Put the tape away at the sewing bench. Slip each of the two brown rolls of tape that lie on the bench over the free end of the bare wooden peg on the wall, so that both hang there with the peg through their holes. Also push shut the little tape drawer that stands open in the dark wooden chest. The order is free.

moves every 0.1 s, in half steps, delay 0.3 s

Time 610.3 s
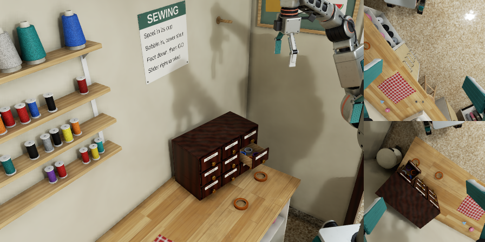C531 R597620564500600500511500401144e661600594 L613620421500600500511500401144e683600405

hold
R497504500498498501500
R493510500494496502497
R484522502488490504500
R475536504480484507497
R467548502473480510500
R461554502467478512500
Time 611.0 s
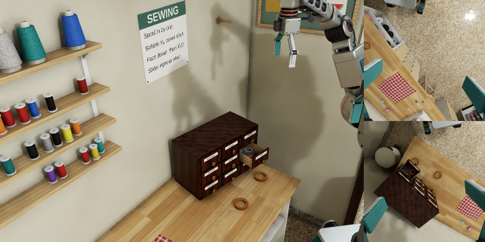C531 R596621564499600498513499401141e660601596 L613620421500600500511500401144e683600405

R460558500465476514500
R460560497464474515494
R460562497462474516500
R462564499462476516497
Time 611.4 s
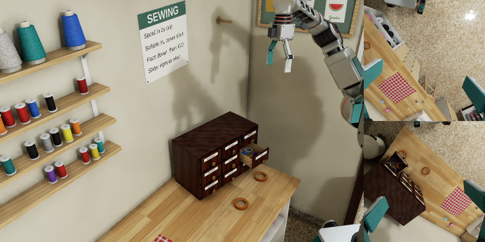C531 R590630564494598482526484405138e654610612 L613620421500600500511500401144e683600405

R463566498463478518500
R465566496463478518497
R465566494463480520500
R468568494463480520496
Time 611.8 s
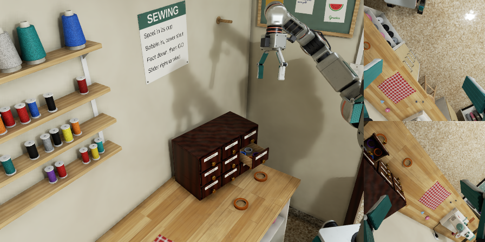C531 R583641564490591460542468415129e648626628 L613620421500600500511500401144e683600405

R468570494462482523500
R470572493462484523493
R473572490462486523500
R476574488464488525489
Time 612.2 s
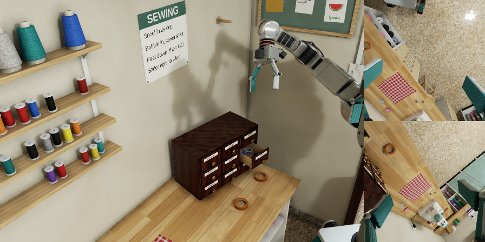C531 R577653563485579440557457430122e646643641 L613620421500600500511500401144e683600405

R479576486463490528500
R481578484464494529487
R487578482464498529500
R490578480464502529490
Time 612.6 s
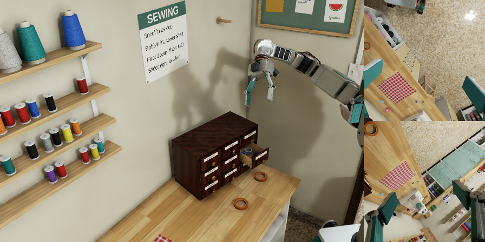C531 R572666561481561423569452445105e649660650 L613620421500600500511500401144e683600405

R495578476464506529500
R498580474466510531488
R500584473467514530500
R498586471470518527500
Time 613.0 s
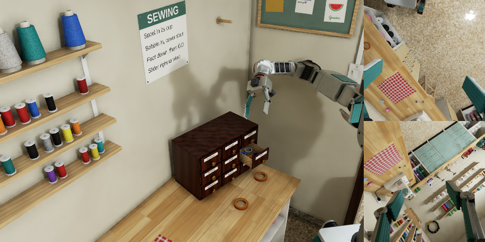C531 R570679557473539412578455456084e656673657 L613620421500600500511500401144e683600405

R495584474476522521486
R493572478484522512500
R491560484490520507500
R492550486494518505500
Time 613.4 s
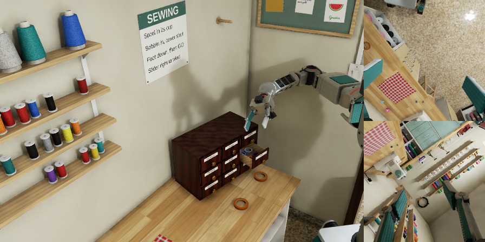C531 R570693552461515409582461458068e664682661 L613620421500600500511500401144e683600405

R492550486494518502490e494530495
R492544486496518501500e494530495
R492540489498518497500
R492534489501516494500
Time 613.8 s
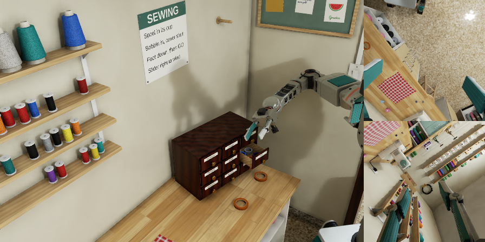C531 R568703549449507414578462451054e664688661 L613620421500600500511500401144e683600405

R492534489501516494500
R490532490502516496500
R488536491502518493493
R481544492505526486500
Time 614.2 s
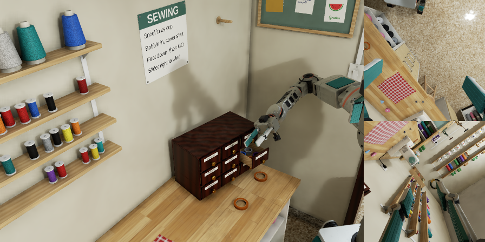C531 R567710547441507420572460443048e664694660 L613620421500600500511500401144e683600405

R477550490507532480487e484576469
R476552488512534476500e471566464
R476548491515534474491
R478544491517532472500
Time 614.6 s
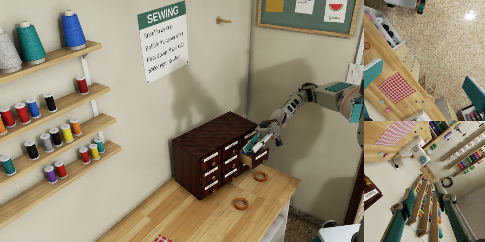C531 R564717545432512428562457434037e664707657 L613620421500600500511500401144e683600405

R484544495517532470491
R492544499522530469500
R501544504523528468492
R509542508526524468500
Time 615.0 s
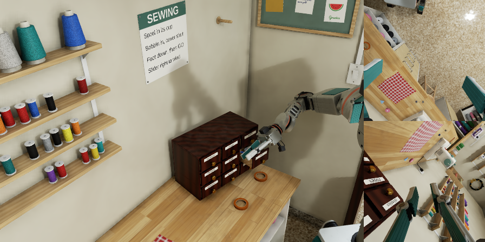C531 R560726544422529444540455420022e658717651 L613620421500600500511500401144e683600405

R516542515527522470500
R524542519529520468500
R532540526532518469500
R540540530533514468500
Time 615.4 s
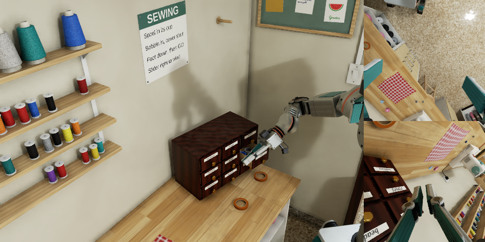C531 R560734544423551462518461410009e648721643 L613620421500600500511500401144e683600405

R546540535533512468503
R554538539534510469503
R561536542536508468503
R566536545536504468495
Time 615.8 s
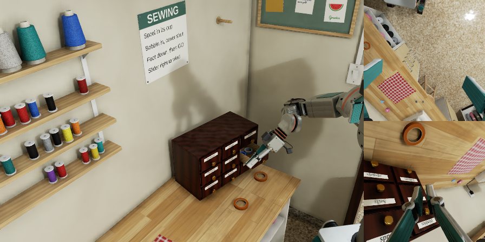C531 R566741549431570481503476403009e640720637 L613620421500600500511500401144e683600405

R572534549536502468488
R577534552536500468500
R580532553536498468500
R578530554534498469500
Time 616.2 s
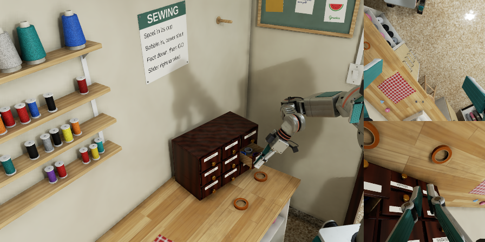C531 R577747556445583499497497400005e634716635 L613620421500600500511500401144e683600405

R572526549530496473500
R556518538522498479500
R536512525514498485500
R518506514508500491500
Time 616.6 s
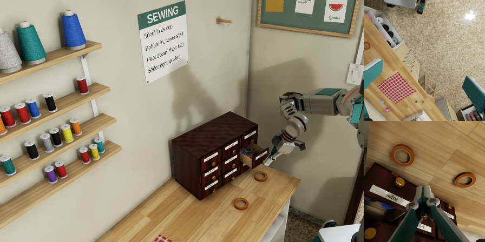C531 R591752565460590516500518402000e632709636 L613620421500600500511500401144e683600405

R508504507
hold
hold
hold
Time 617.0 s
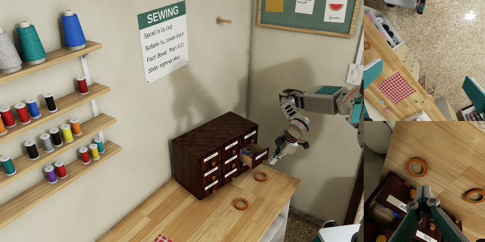C531 R597754569466591523503526403000e631705636 L613620421500600500511500401144e683600405

R497510502
R493520508
R482530519
R473534528
R466524538e536530521
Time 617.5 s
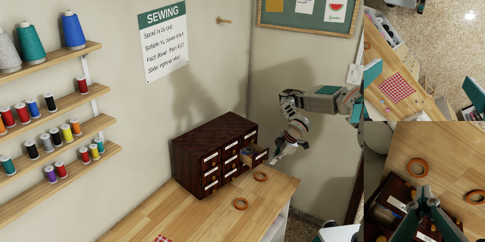C531 R597755569467591524503526404000e631704636 L613620421500600500511500401144e683600405

R464512542
R462502546
R462502546
R464500545
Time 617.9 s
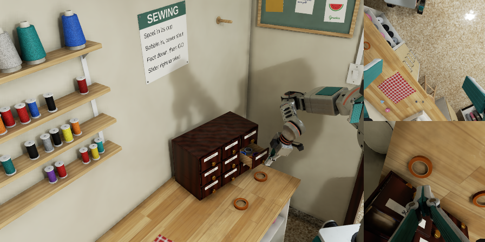C531 R592760574468592524503526404000e635709639 L613620421500600500511500401144e683600405

R468500541
R474498532
R479500526
R483500520
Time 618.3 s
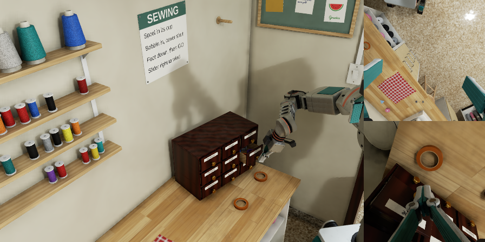C531 R586760582467592524503526403000e640710643 L613620421500600500511500401144e683600405

R483500520
R486500518
R488500517
hold
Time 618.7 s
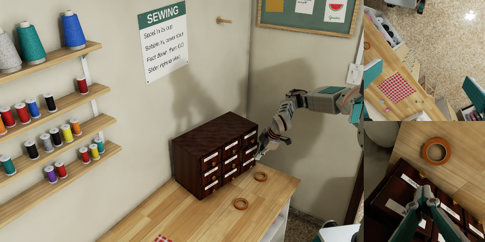C531 R582760587467591524503526403000e643710645 L613620421500600500511500401144e683600405

R496500505
hold
hold
R507500492500500500510
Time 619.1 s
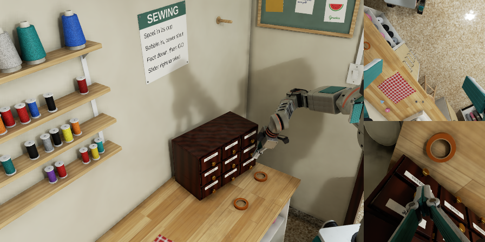C531 R580760589467591524503526403000e644709646 L613620421500600500511500401144e683600405

R512500483499502498537
R513514478495510494500
R508528481490520490540
R502542493486530488540
R498546501484536489540
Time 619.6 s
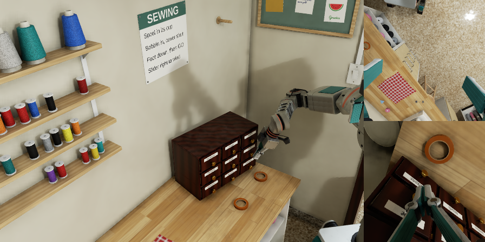C531 R582760587468592523502525403009e644709646 L613620421500600500511500401144e683600405

R506544501481538492528
R515536494481540494513
R524530489480540497500e516514508
R529526486482538499506
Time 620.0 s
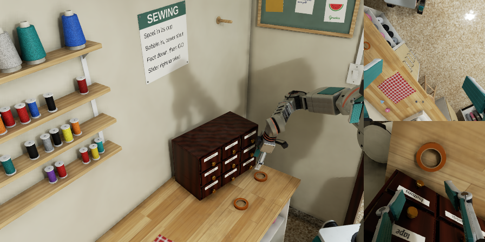C531 R582767586478595521486518403082e642711644 L613620421500600500511500401144e683600405

R531524484483536500500
R529518486484532502500
R523514488488526501500
R517508492490518500500
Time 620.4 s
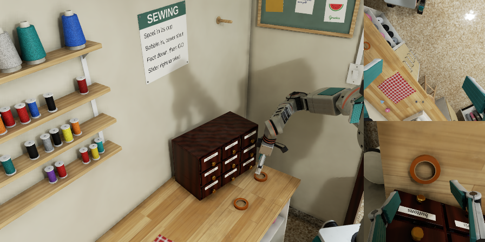C531 R586773584484598514463507407097e644713644 L613620421500600500511500401144e683600405

hold
R503502498497504500503
R500500497500500500500
hold
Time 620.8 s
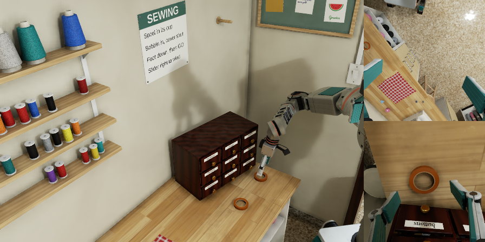C531 R590775582485598509449500414097e646714646 L613620421500600500511500401144e683600406

R500500500
hold
hold
R498510501
R497522502
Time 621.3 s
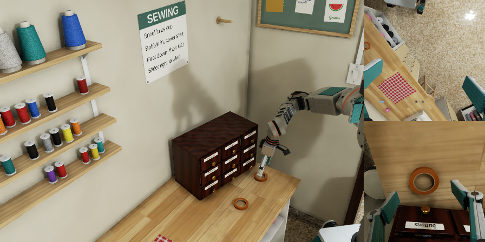C531 R590775582485598509449500414100e647714646 L613620421500600500511500401144e683600406

R495540504
R494550505
R494552505
R492544506
R495534504
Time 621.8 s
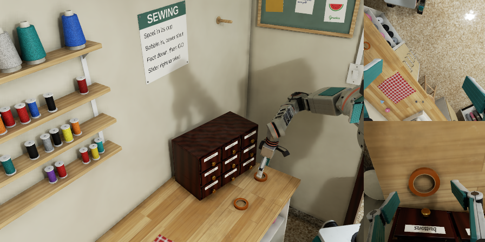C531 R590779582485599509449500414100e647715646 L613620421500600500511500401144e683600406

R497526502
R498518501
hold
hold
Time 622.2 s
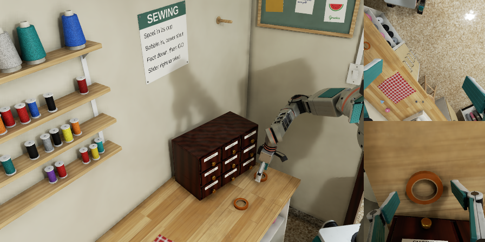C531 R589787583486599509449500414100e648719645 L613620421500600500511500401144e683600406

R500500500498500501460
R500500500500500500460
R500500500500500500460
R500500500500500500460
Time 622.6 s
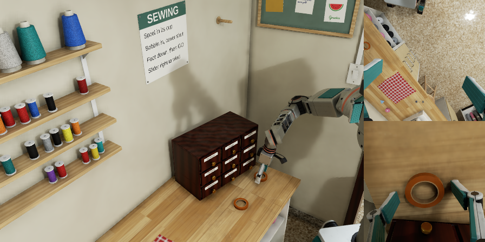C531 R588789583485599509449500414100e649720645 L613620421500600500511500401144e683600406

R500500500500500500474
hold
hold
hold
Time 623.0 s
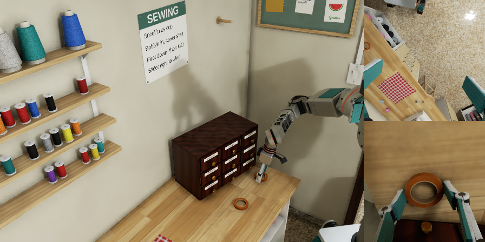C531 R589789583485599509449500414072e649719645 L613620421500600500511500401144e683600406

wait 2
R500488500
R500472500
R500442497
R502418496
R499398496501498502500
R495388494502498503500
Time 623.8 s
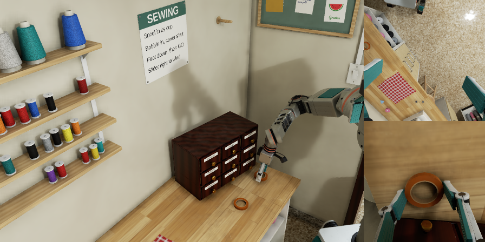C531 R588787583485598509449500414072e649719645 L613620421500600500511500401144e683600406

R489384488504496505500
R484382485506494505500
R477380482508492507500
R472376479509490508500e451450474
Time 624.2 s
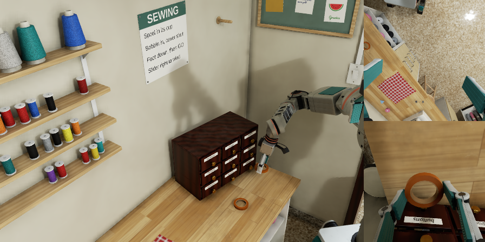C531 R588771583483598509450499414072e646711647 L613620421500600500511500401144e683600406

R469374478508490511500
R469374476510490513500
R469374476510490513500
R468374477510488513500e461406474
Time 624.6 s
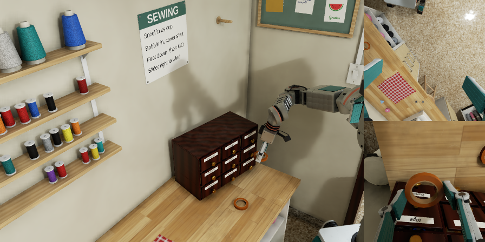C531 R585749580478597512453501411072e639702644 L613620421500600500511500401144e683600406

R467372482511490514500e472392479
R468372491510492517500e486388485
R471370504511494522500e500398493
R474372519511496524500e516408501
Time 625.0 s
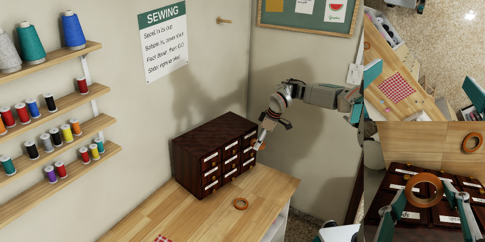C531 R579727575470594516459502409072e631689640 L613620421500600500511500401144e683600405

R475374534512500529500e527422512
R478378547511504532500
R480380557512506536500
R482384566513508538500e542460526
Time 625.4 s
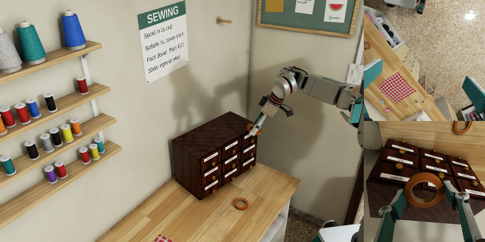C531 R574704575458589520463504407072e630671638 L613620421500600500511500401144e683600405

R482388573513508538500e544470529
R484392579513510538500e543484530
R486396585513512540500
R489400588513512540500
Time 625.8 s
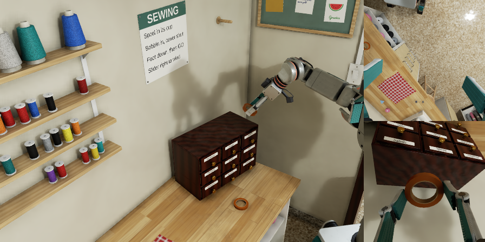C531 R570683585442577528460502408072e636661641 L613620421500600500511500401144e683600405

R490402593511514542500
R491404594511514542500
R492408596511514542500
R493410598511514542500
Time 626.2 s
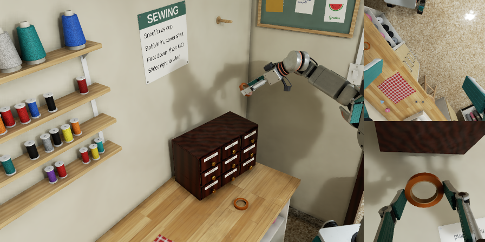C531 R568664599428559537454499411072e643660647 L613620421500600500511500401144e683600405

R494414599510516543500
R496416601511516544500
R497420602511516544500
R497422602511516542500
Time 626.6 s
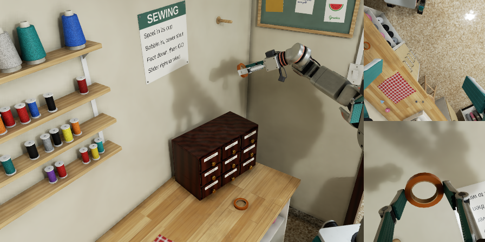C531 R566647616420537546448492415072e650665652 L613620421500600500511500401144e683600405

R500422603510516543500
R500424603510516543500
R499430596510514540500
R499440586509512536500
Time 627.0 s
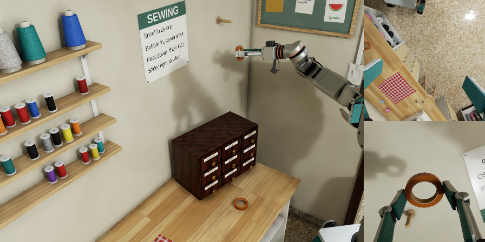C531 R565633634418513556442483420072e657670657 L613620421500600500511500401144e683600405

R499454566508508527500
R499470546504506519500
R501484524
hold
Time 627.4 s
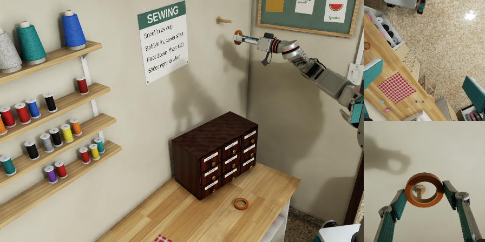C531 R565620652423491564440473424072e664674660 L613620421500600500511500401144e683600405

hold
hold
hold
R499500498
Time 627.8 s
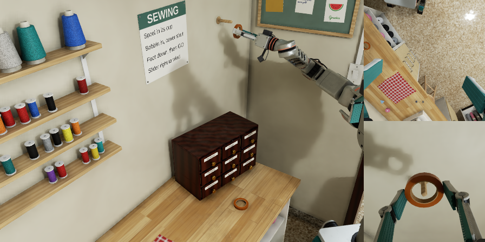C531 R566616658426483565441470425072e666675661 L613620421500600500511500401144e683600405

hold
R498500497
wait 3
R497490510
R494480519
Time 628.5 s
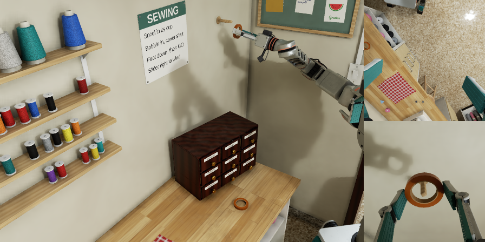C531 R565616657426483565441469425072e665675661 L613620421500600500511500401144e683600405

R491464534
R486454545
R478458551
R468470551
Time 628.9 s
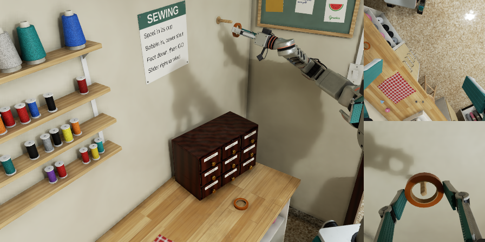C531 R565614659426484565441470426072e665674661 L613620421500600500511500401144e683600405

R458484547
R452494543
R452500539
R453504538
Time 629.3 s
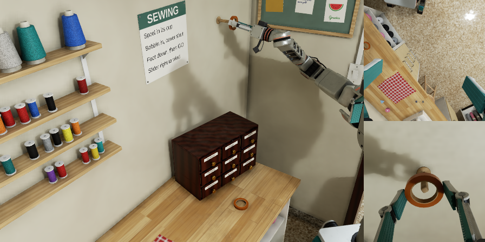C531 R560607668426484566441469426072e663673660 L613620421500600500511500401144e683600405

R460506530
R471510524
R479514516
R488516511500500500527
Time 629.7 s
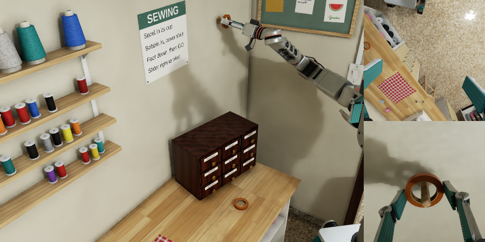C531 R552607675426484566441469426072e659672658 L613620421500600500511500401144e683600405

R494514505
R497508502
hold
hold
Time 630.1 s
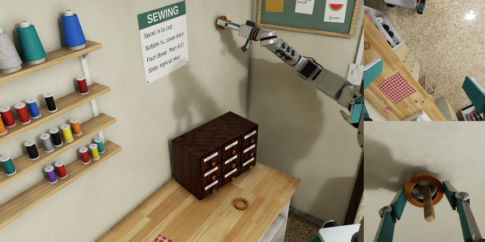C531 R548609678426484566441470426075e658673658 L613620421500600500511500401144e683600405

hold
hold
hold
R501500502
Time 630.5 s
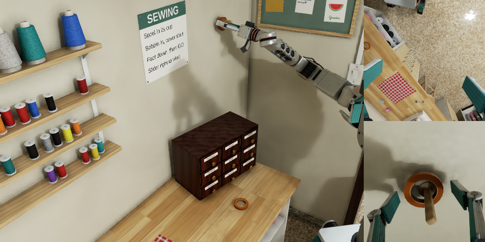C531 R548610678426484566441470426099e658673658 L613620421500600500511500401144e683600405

hold
hold
hold
hold
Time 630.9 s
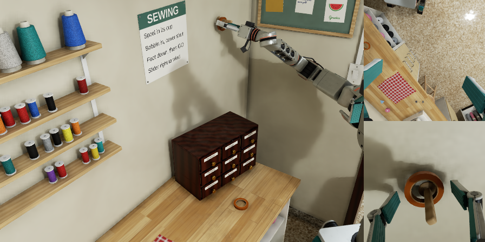C531 R548610679426484566441470426099e658673658 L613620421500600500511500401144e683600405

R503500498
R511498492
R526496481
R548492461
R570492443
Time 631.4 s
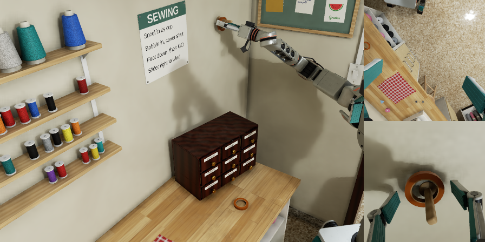C531 R548610679426484566441470426099e659673658 L613620421500600500511500401144e683600405

R582498423498498497500
R582510409494496492500e523494508
R558534397491490484500
R531560392485486476500
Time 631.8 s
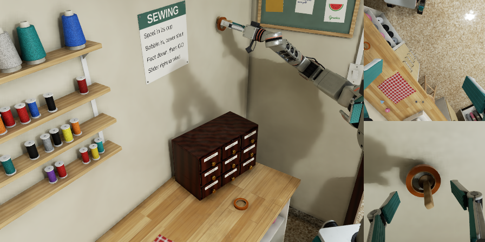C531 R555609673426483565441469425099e662674660 L613620421500600500511500401144e683600405

R507580390481482472500
R494588389479480468500
R492590389479480466500
R492590389479480466500e464482482
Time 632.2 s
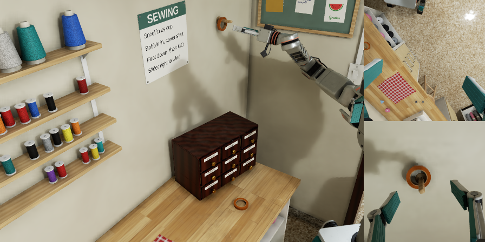C531 R567614655422492562443470424099e664673660 L614620421500600500511500401144e683600405

R492590389479478466500
R493588390479478468500
R494590392479480468500
R495592394480480467500
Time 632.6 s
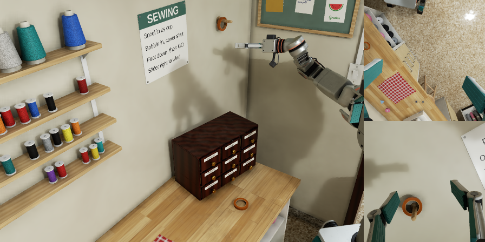C531 R566630636415514551447471420099e659671658 L613620421500600500511500401144e683600405

R495596396482482466500
R492598399482482466500
R492602403483484468500
R493604408483486468500
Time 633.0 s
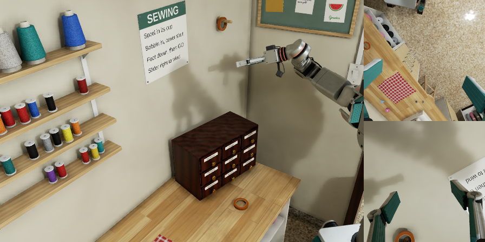C531 R565646617415536538451471418099e653668655 L613620421500600500511500401144e683600406

R493608410486488468500
R492610413486490468500
R492612416487490470500
R492614419487492470500
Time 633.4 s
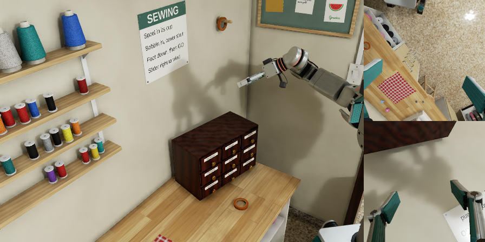C531 R563663599420555525454471416099e646668650 L613620421500600500511500401144e683600406

R493614420490492470500
R492616423490492470500
R492616426490494470500
R492618429490494470500
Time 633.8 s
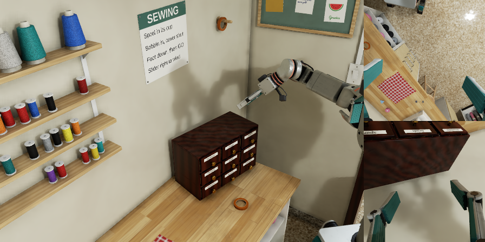C531 R562683584431571516453474416099e638669645 L613620421500600500511500401144e683600406

R493618430493494470500
R493620430493494470500
R491620432494496472500
R491622434494496472500
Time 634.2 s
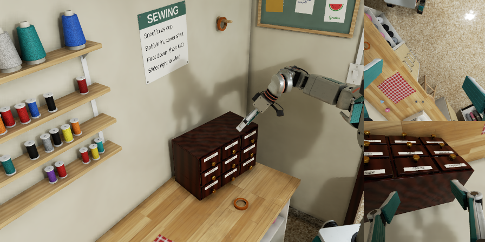C531 R560704571445583509452478415099e630674638 L613620421500600500511500401144e683600406

R492622436494498472500
R493622438494498472500
R492622439497498472500
R492622439497498472500e469564436
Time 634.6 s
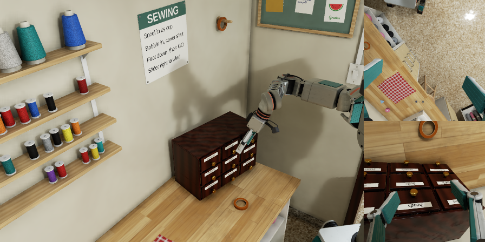C531 R558725559461592505450484415099e622681629 L613620421500600500511500401144e683600406

R491624442497498472500e472568429
R492624443496498475500
R492618446498500477500
R491606452499500478500
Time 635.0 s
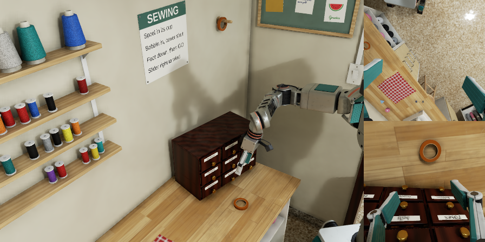C531 R557747548478598502449491415099e615690618 L613620421500600500511500401144e683600406

R494582465498500484500
R496556475499500488500
R499528488
hold
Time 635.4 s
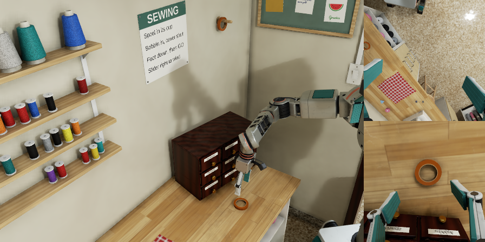C531 R555768538495600501448498414099e610701604 L613620421500600500511500401144e683600405

hold
hold
hold
hold
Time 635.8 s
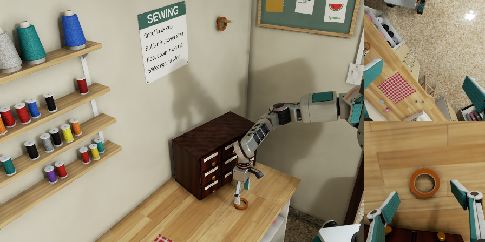C531 R555776535500600501448501414099e609705598 L613620421500600500511500401144e683600405

R500510500
R498520501
R498538501
R497550502497498500500
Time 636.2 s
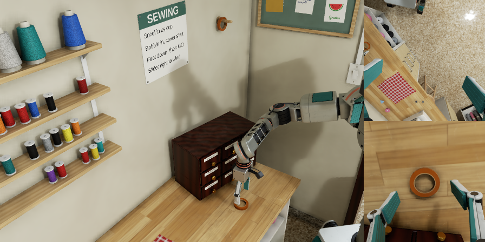C531 R555776535500600501448500414099e610705599 L613620421500600500511500401144e683600405

R498554501
R498546501
R500536500
R499526498
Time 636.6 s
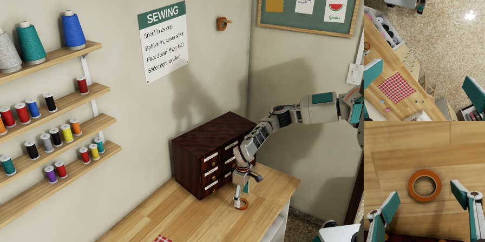C531 R555782535500600500449500414099e610708598 L613620421500600500511500401144e683600405

R502518499
R500508500
hold
R498500501501500502460
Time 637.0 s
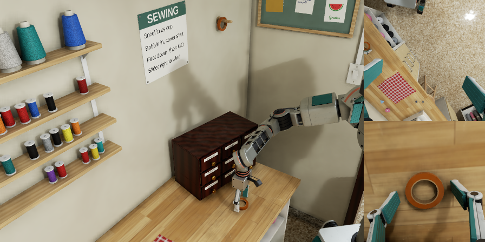C531 R555789535500600499449500414099e611712597 L613620421500600500511500401144e683600405

R500500500500500500460
R500500500500500500460
R500500500500500500460
R499500498500500500480
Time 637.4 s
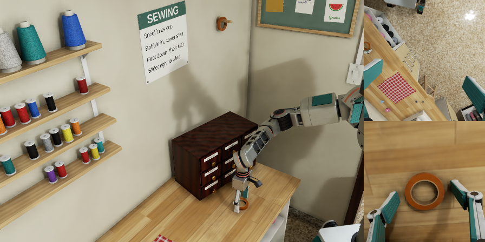C531 R555789535500600500449500414099e611713597 L613620421500600500511500401144e683600405

hold
hold
hold
R500488500
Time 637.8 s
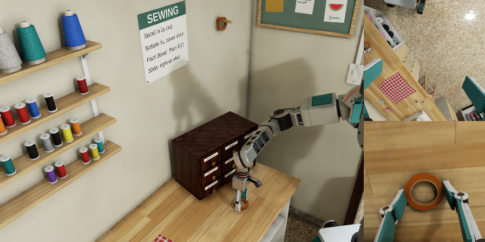C531 R555789535500600500449500414069e611712597 L613620421500600500511500401144e683600405

R500470500
R501438502
R501412504501502502500
R503392510502502503500
R503384520503502508500
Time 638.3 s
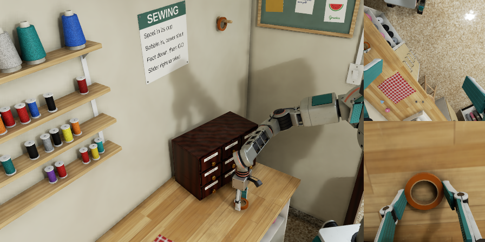C531 R554787535500600500449500414069e611712597 L613620421500600500511500401144e683600405

R507384532506502511500
R509384546508502517500
R512384559511504522500
R512384566514504525500
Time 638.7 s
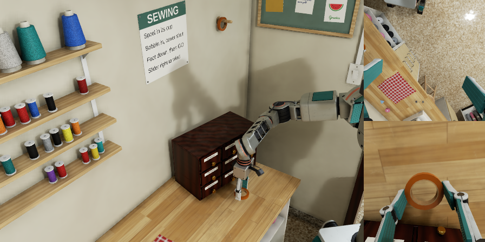C531 R555770537497600500448499414069e610702602 L613620421500600500511500401144e683600405

R512384573515506526500
R512384573513504528500e530440563
R514384575513506528500
R512384573514506529500
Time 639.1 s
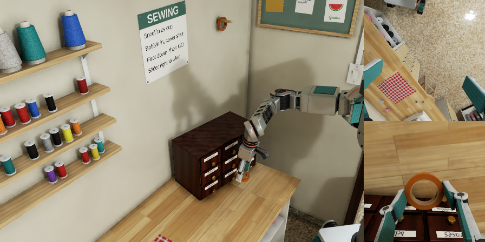C531 R557749546484598506447496415069e612690613 L613620421500600500511500401144e683600405

R514384575514506529500
R512384576516506528500
R512386579516506528500
R508386581516506528500
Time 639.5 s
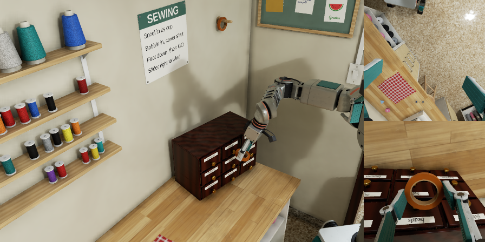C531 R559729559467593514445493417069e618679624 L613620421500600500511500401144e683600405

R510388583513506528500
R508388584513506528500
R508392587513508528500e550474543
R508392587516508528500e547482540
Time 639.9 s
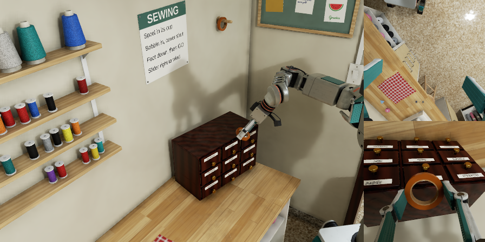C531 R561709572451584523444490418069e626669633 L613620421500600500511500401144e683600405

R506394588516508528500
R507394590516508528500
R507394592514508529500
R507396592514508529500
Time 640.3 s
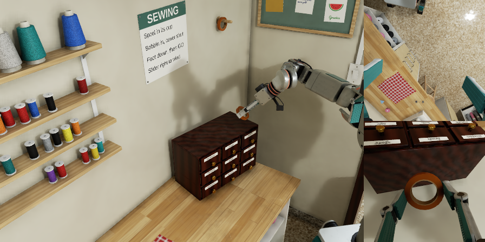C531 R563689588439572531443487419069e635664642 L613620421500600500511500401144e683600405

R505396594516510528500
R505396594516510528500
R505398594515510526500
R506398595513508528500
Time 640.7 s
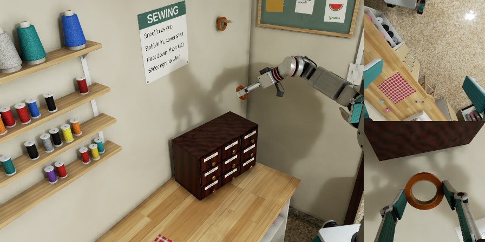C531 R564670604429558540442484420069e644663648 L613620421500600500511500401144e683600406

R505398596514508529500
R505398596514508529500
R505400596516510528500
R505400596516510528500
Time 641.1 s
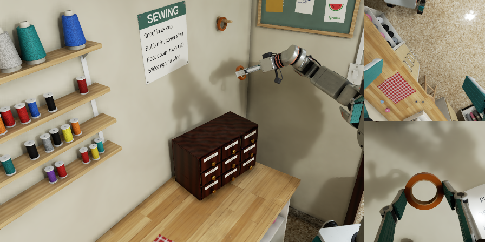C531 R565652620423542548441482422069e651665653 L613620421500600500511500401144e683600406

R504402599516508528500
R505402596514508529500
R505406594514508529500
R504414582514508525500
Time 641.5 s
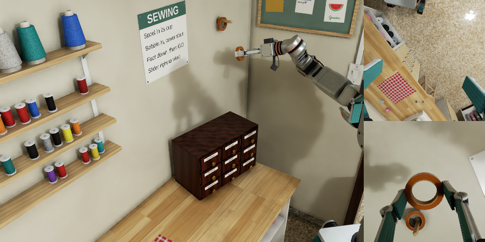C531 R566634637421524556440478423069e657667657 L613620421500600500511500401144e683600406

R504434565512506519500
R502456543508504514500
R500478523
R499490508
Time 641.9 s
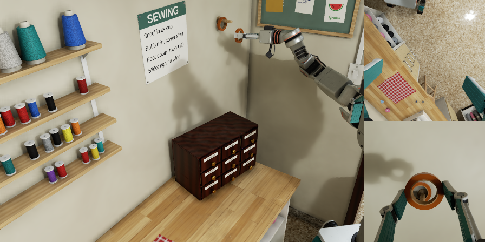C531 R567617654421507561439475425069e662669659 L613620421500600500511500401144e683600406

R498498501501500502500
hold
hold
hold
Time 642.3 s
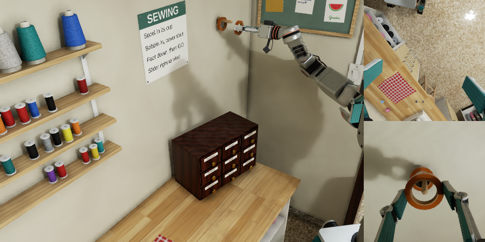C531 R567611660422500563439474425069e663670660 L613620421500600500511500401144e683600406

R500500500
R498496504
R494490512
R485482524
R476474538
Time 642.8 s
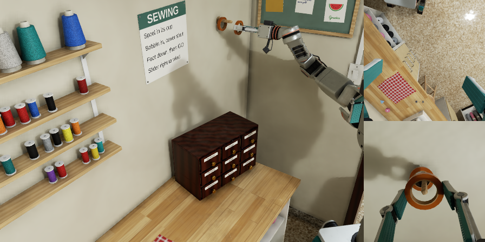C531 R567612660422500563440474425069e663670660 L613620421500600500511500401144e683600406

R466474545500498500500
R461482544e491488494
R458492541
R458498537
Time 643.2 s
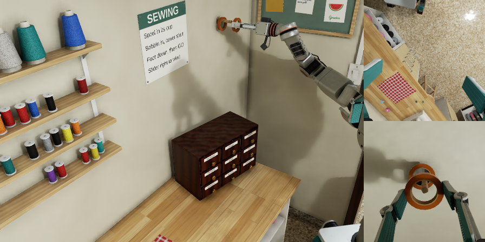C531 R564608665422500563439474425069e662669659 L613620421500600500511500401144e683600406

R460504533
R466508525
R476512518
R486516511500500500500
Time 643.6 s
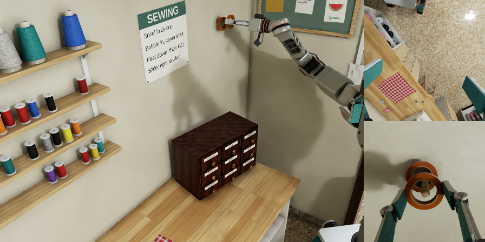C531 R557606672422500562440474424069e660668658 L613620421500600500511500401144e683600405

R493516508500500500530
hold
R498504501
hold
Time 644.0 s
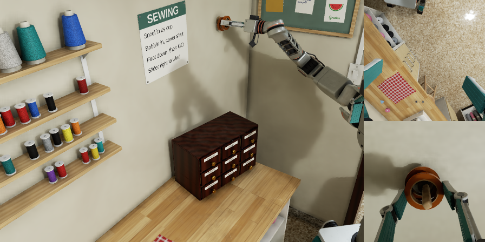C531 R552609675421500562440474424069e659668657 L613620421500600500511500401144e683600405

hold
hold
hold
hold
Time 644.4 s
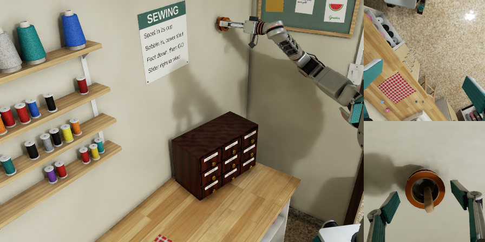C531 R552610675421500562440474424099e659669658 L613620421500600500511500401144e683600405

hold
R510498493
R521498484
R540496467
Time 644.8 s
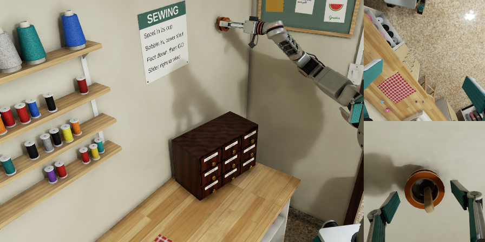C531 R552610675421500562440474424099e659669658 L613620421500600500511500401144e683600405

R558494451
R574490435
R580484423
R573480418
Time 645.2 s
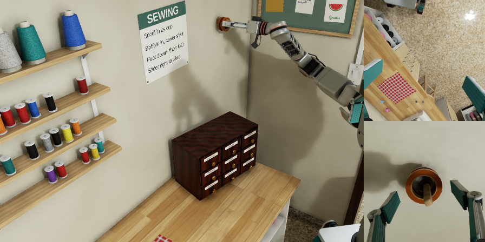C531 R556609672421500562440474424099e660669658 L613620421500600500511500401144e683600405

R558480421e488478491
R542484439e487476490
R526490458
R514494479
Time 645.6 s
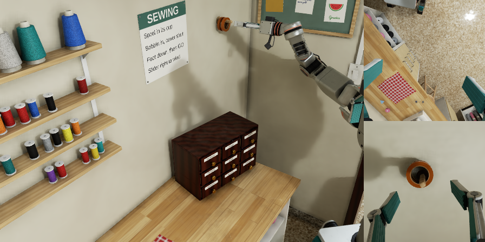C531 R570607658421499562441474424099e662669659 L613620421500600500511500401144e683600405

hold
hold
hold
hold
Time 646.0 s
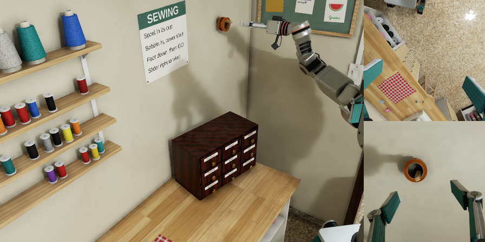C531 R574605651421500562440474424099e661666658 L613620421500600500511500401144e683600405

hold
hold
hold
hold
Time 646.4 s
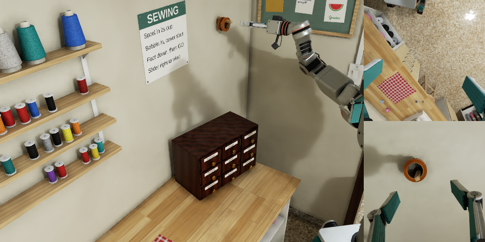C531 R574605651421500562440474424099e661665658 L613620421500600500511500401144e683600405

hold
hold
hold
hold
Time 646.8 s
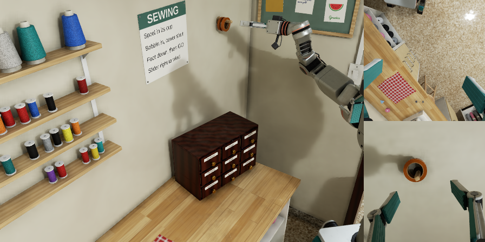C531 R574605651421500562440474424099e661665658 L613620421500600500511500401144e683600405

done
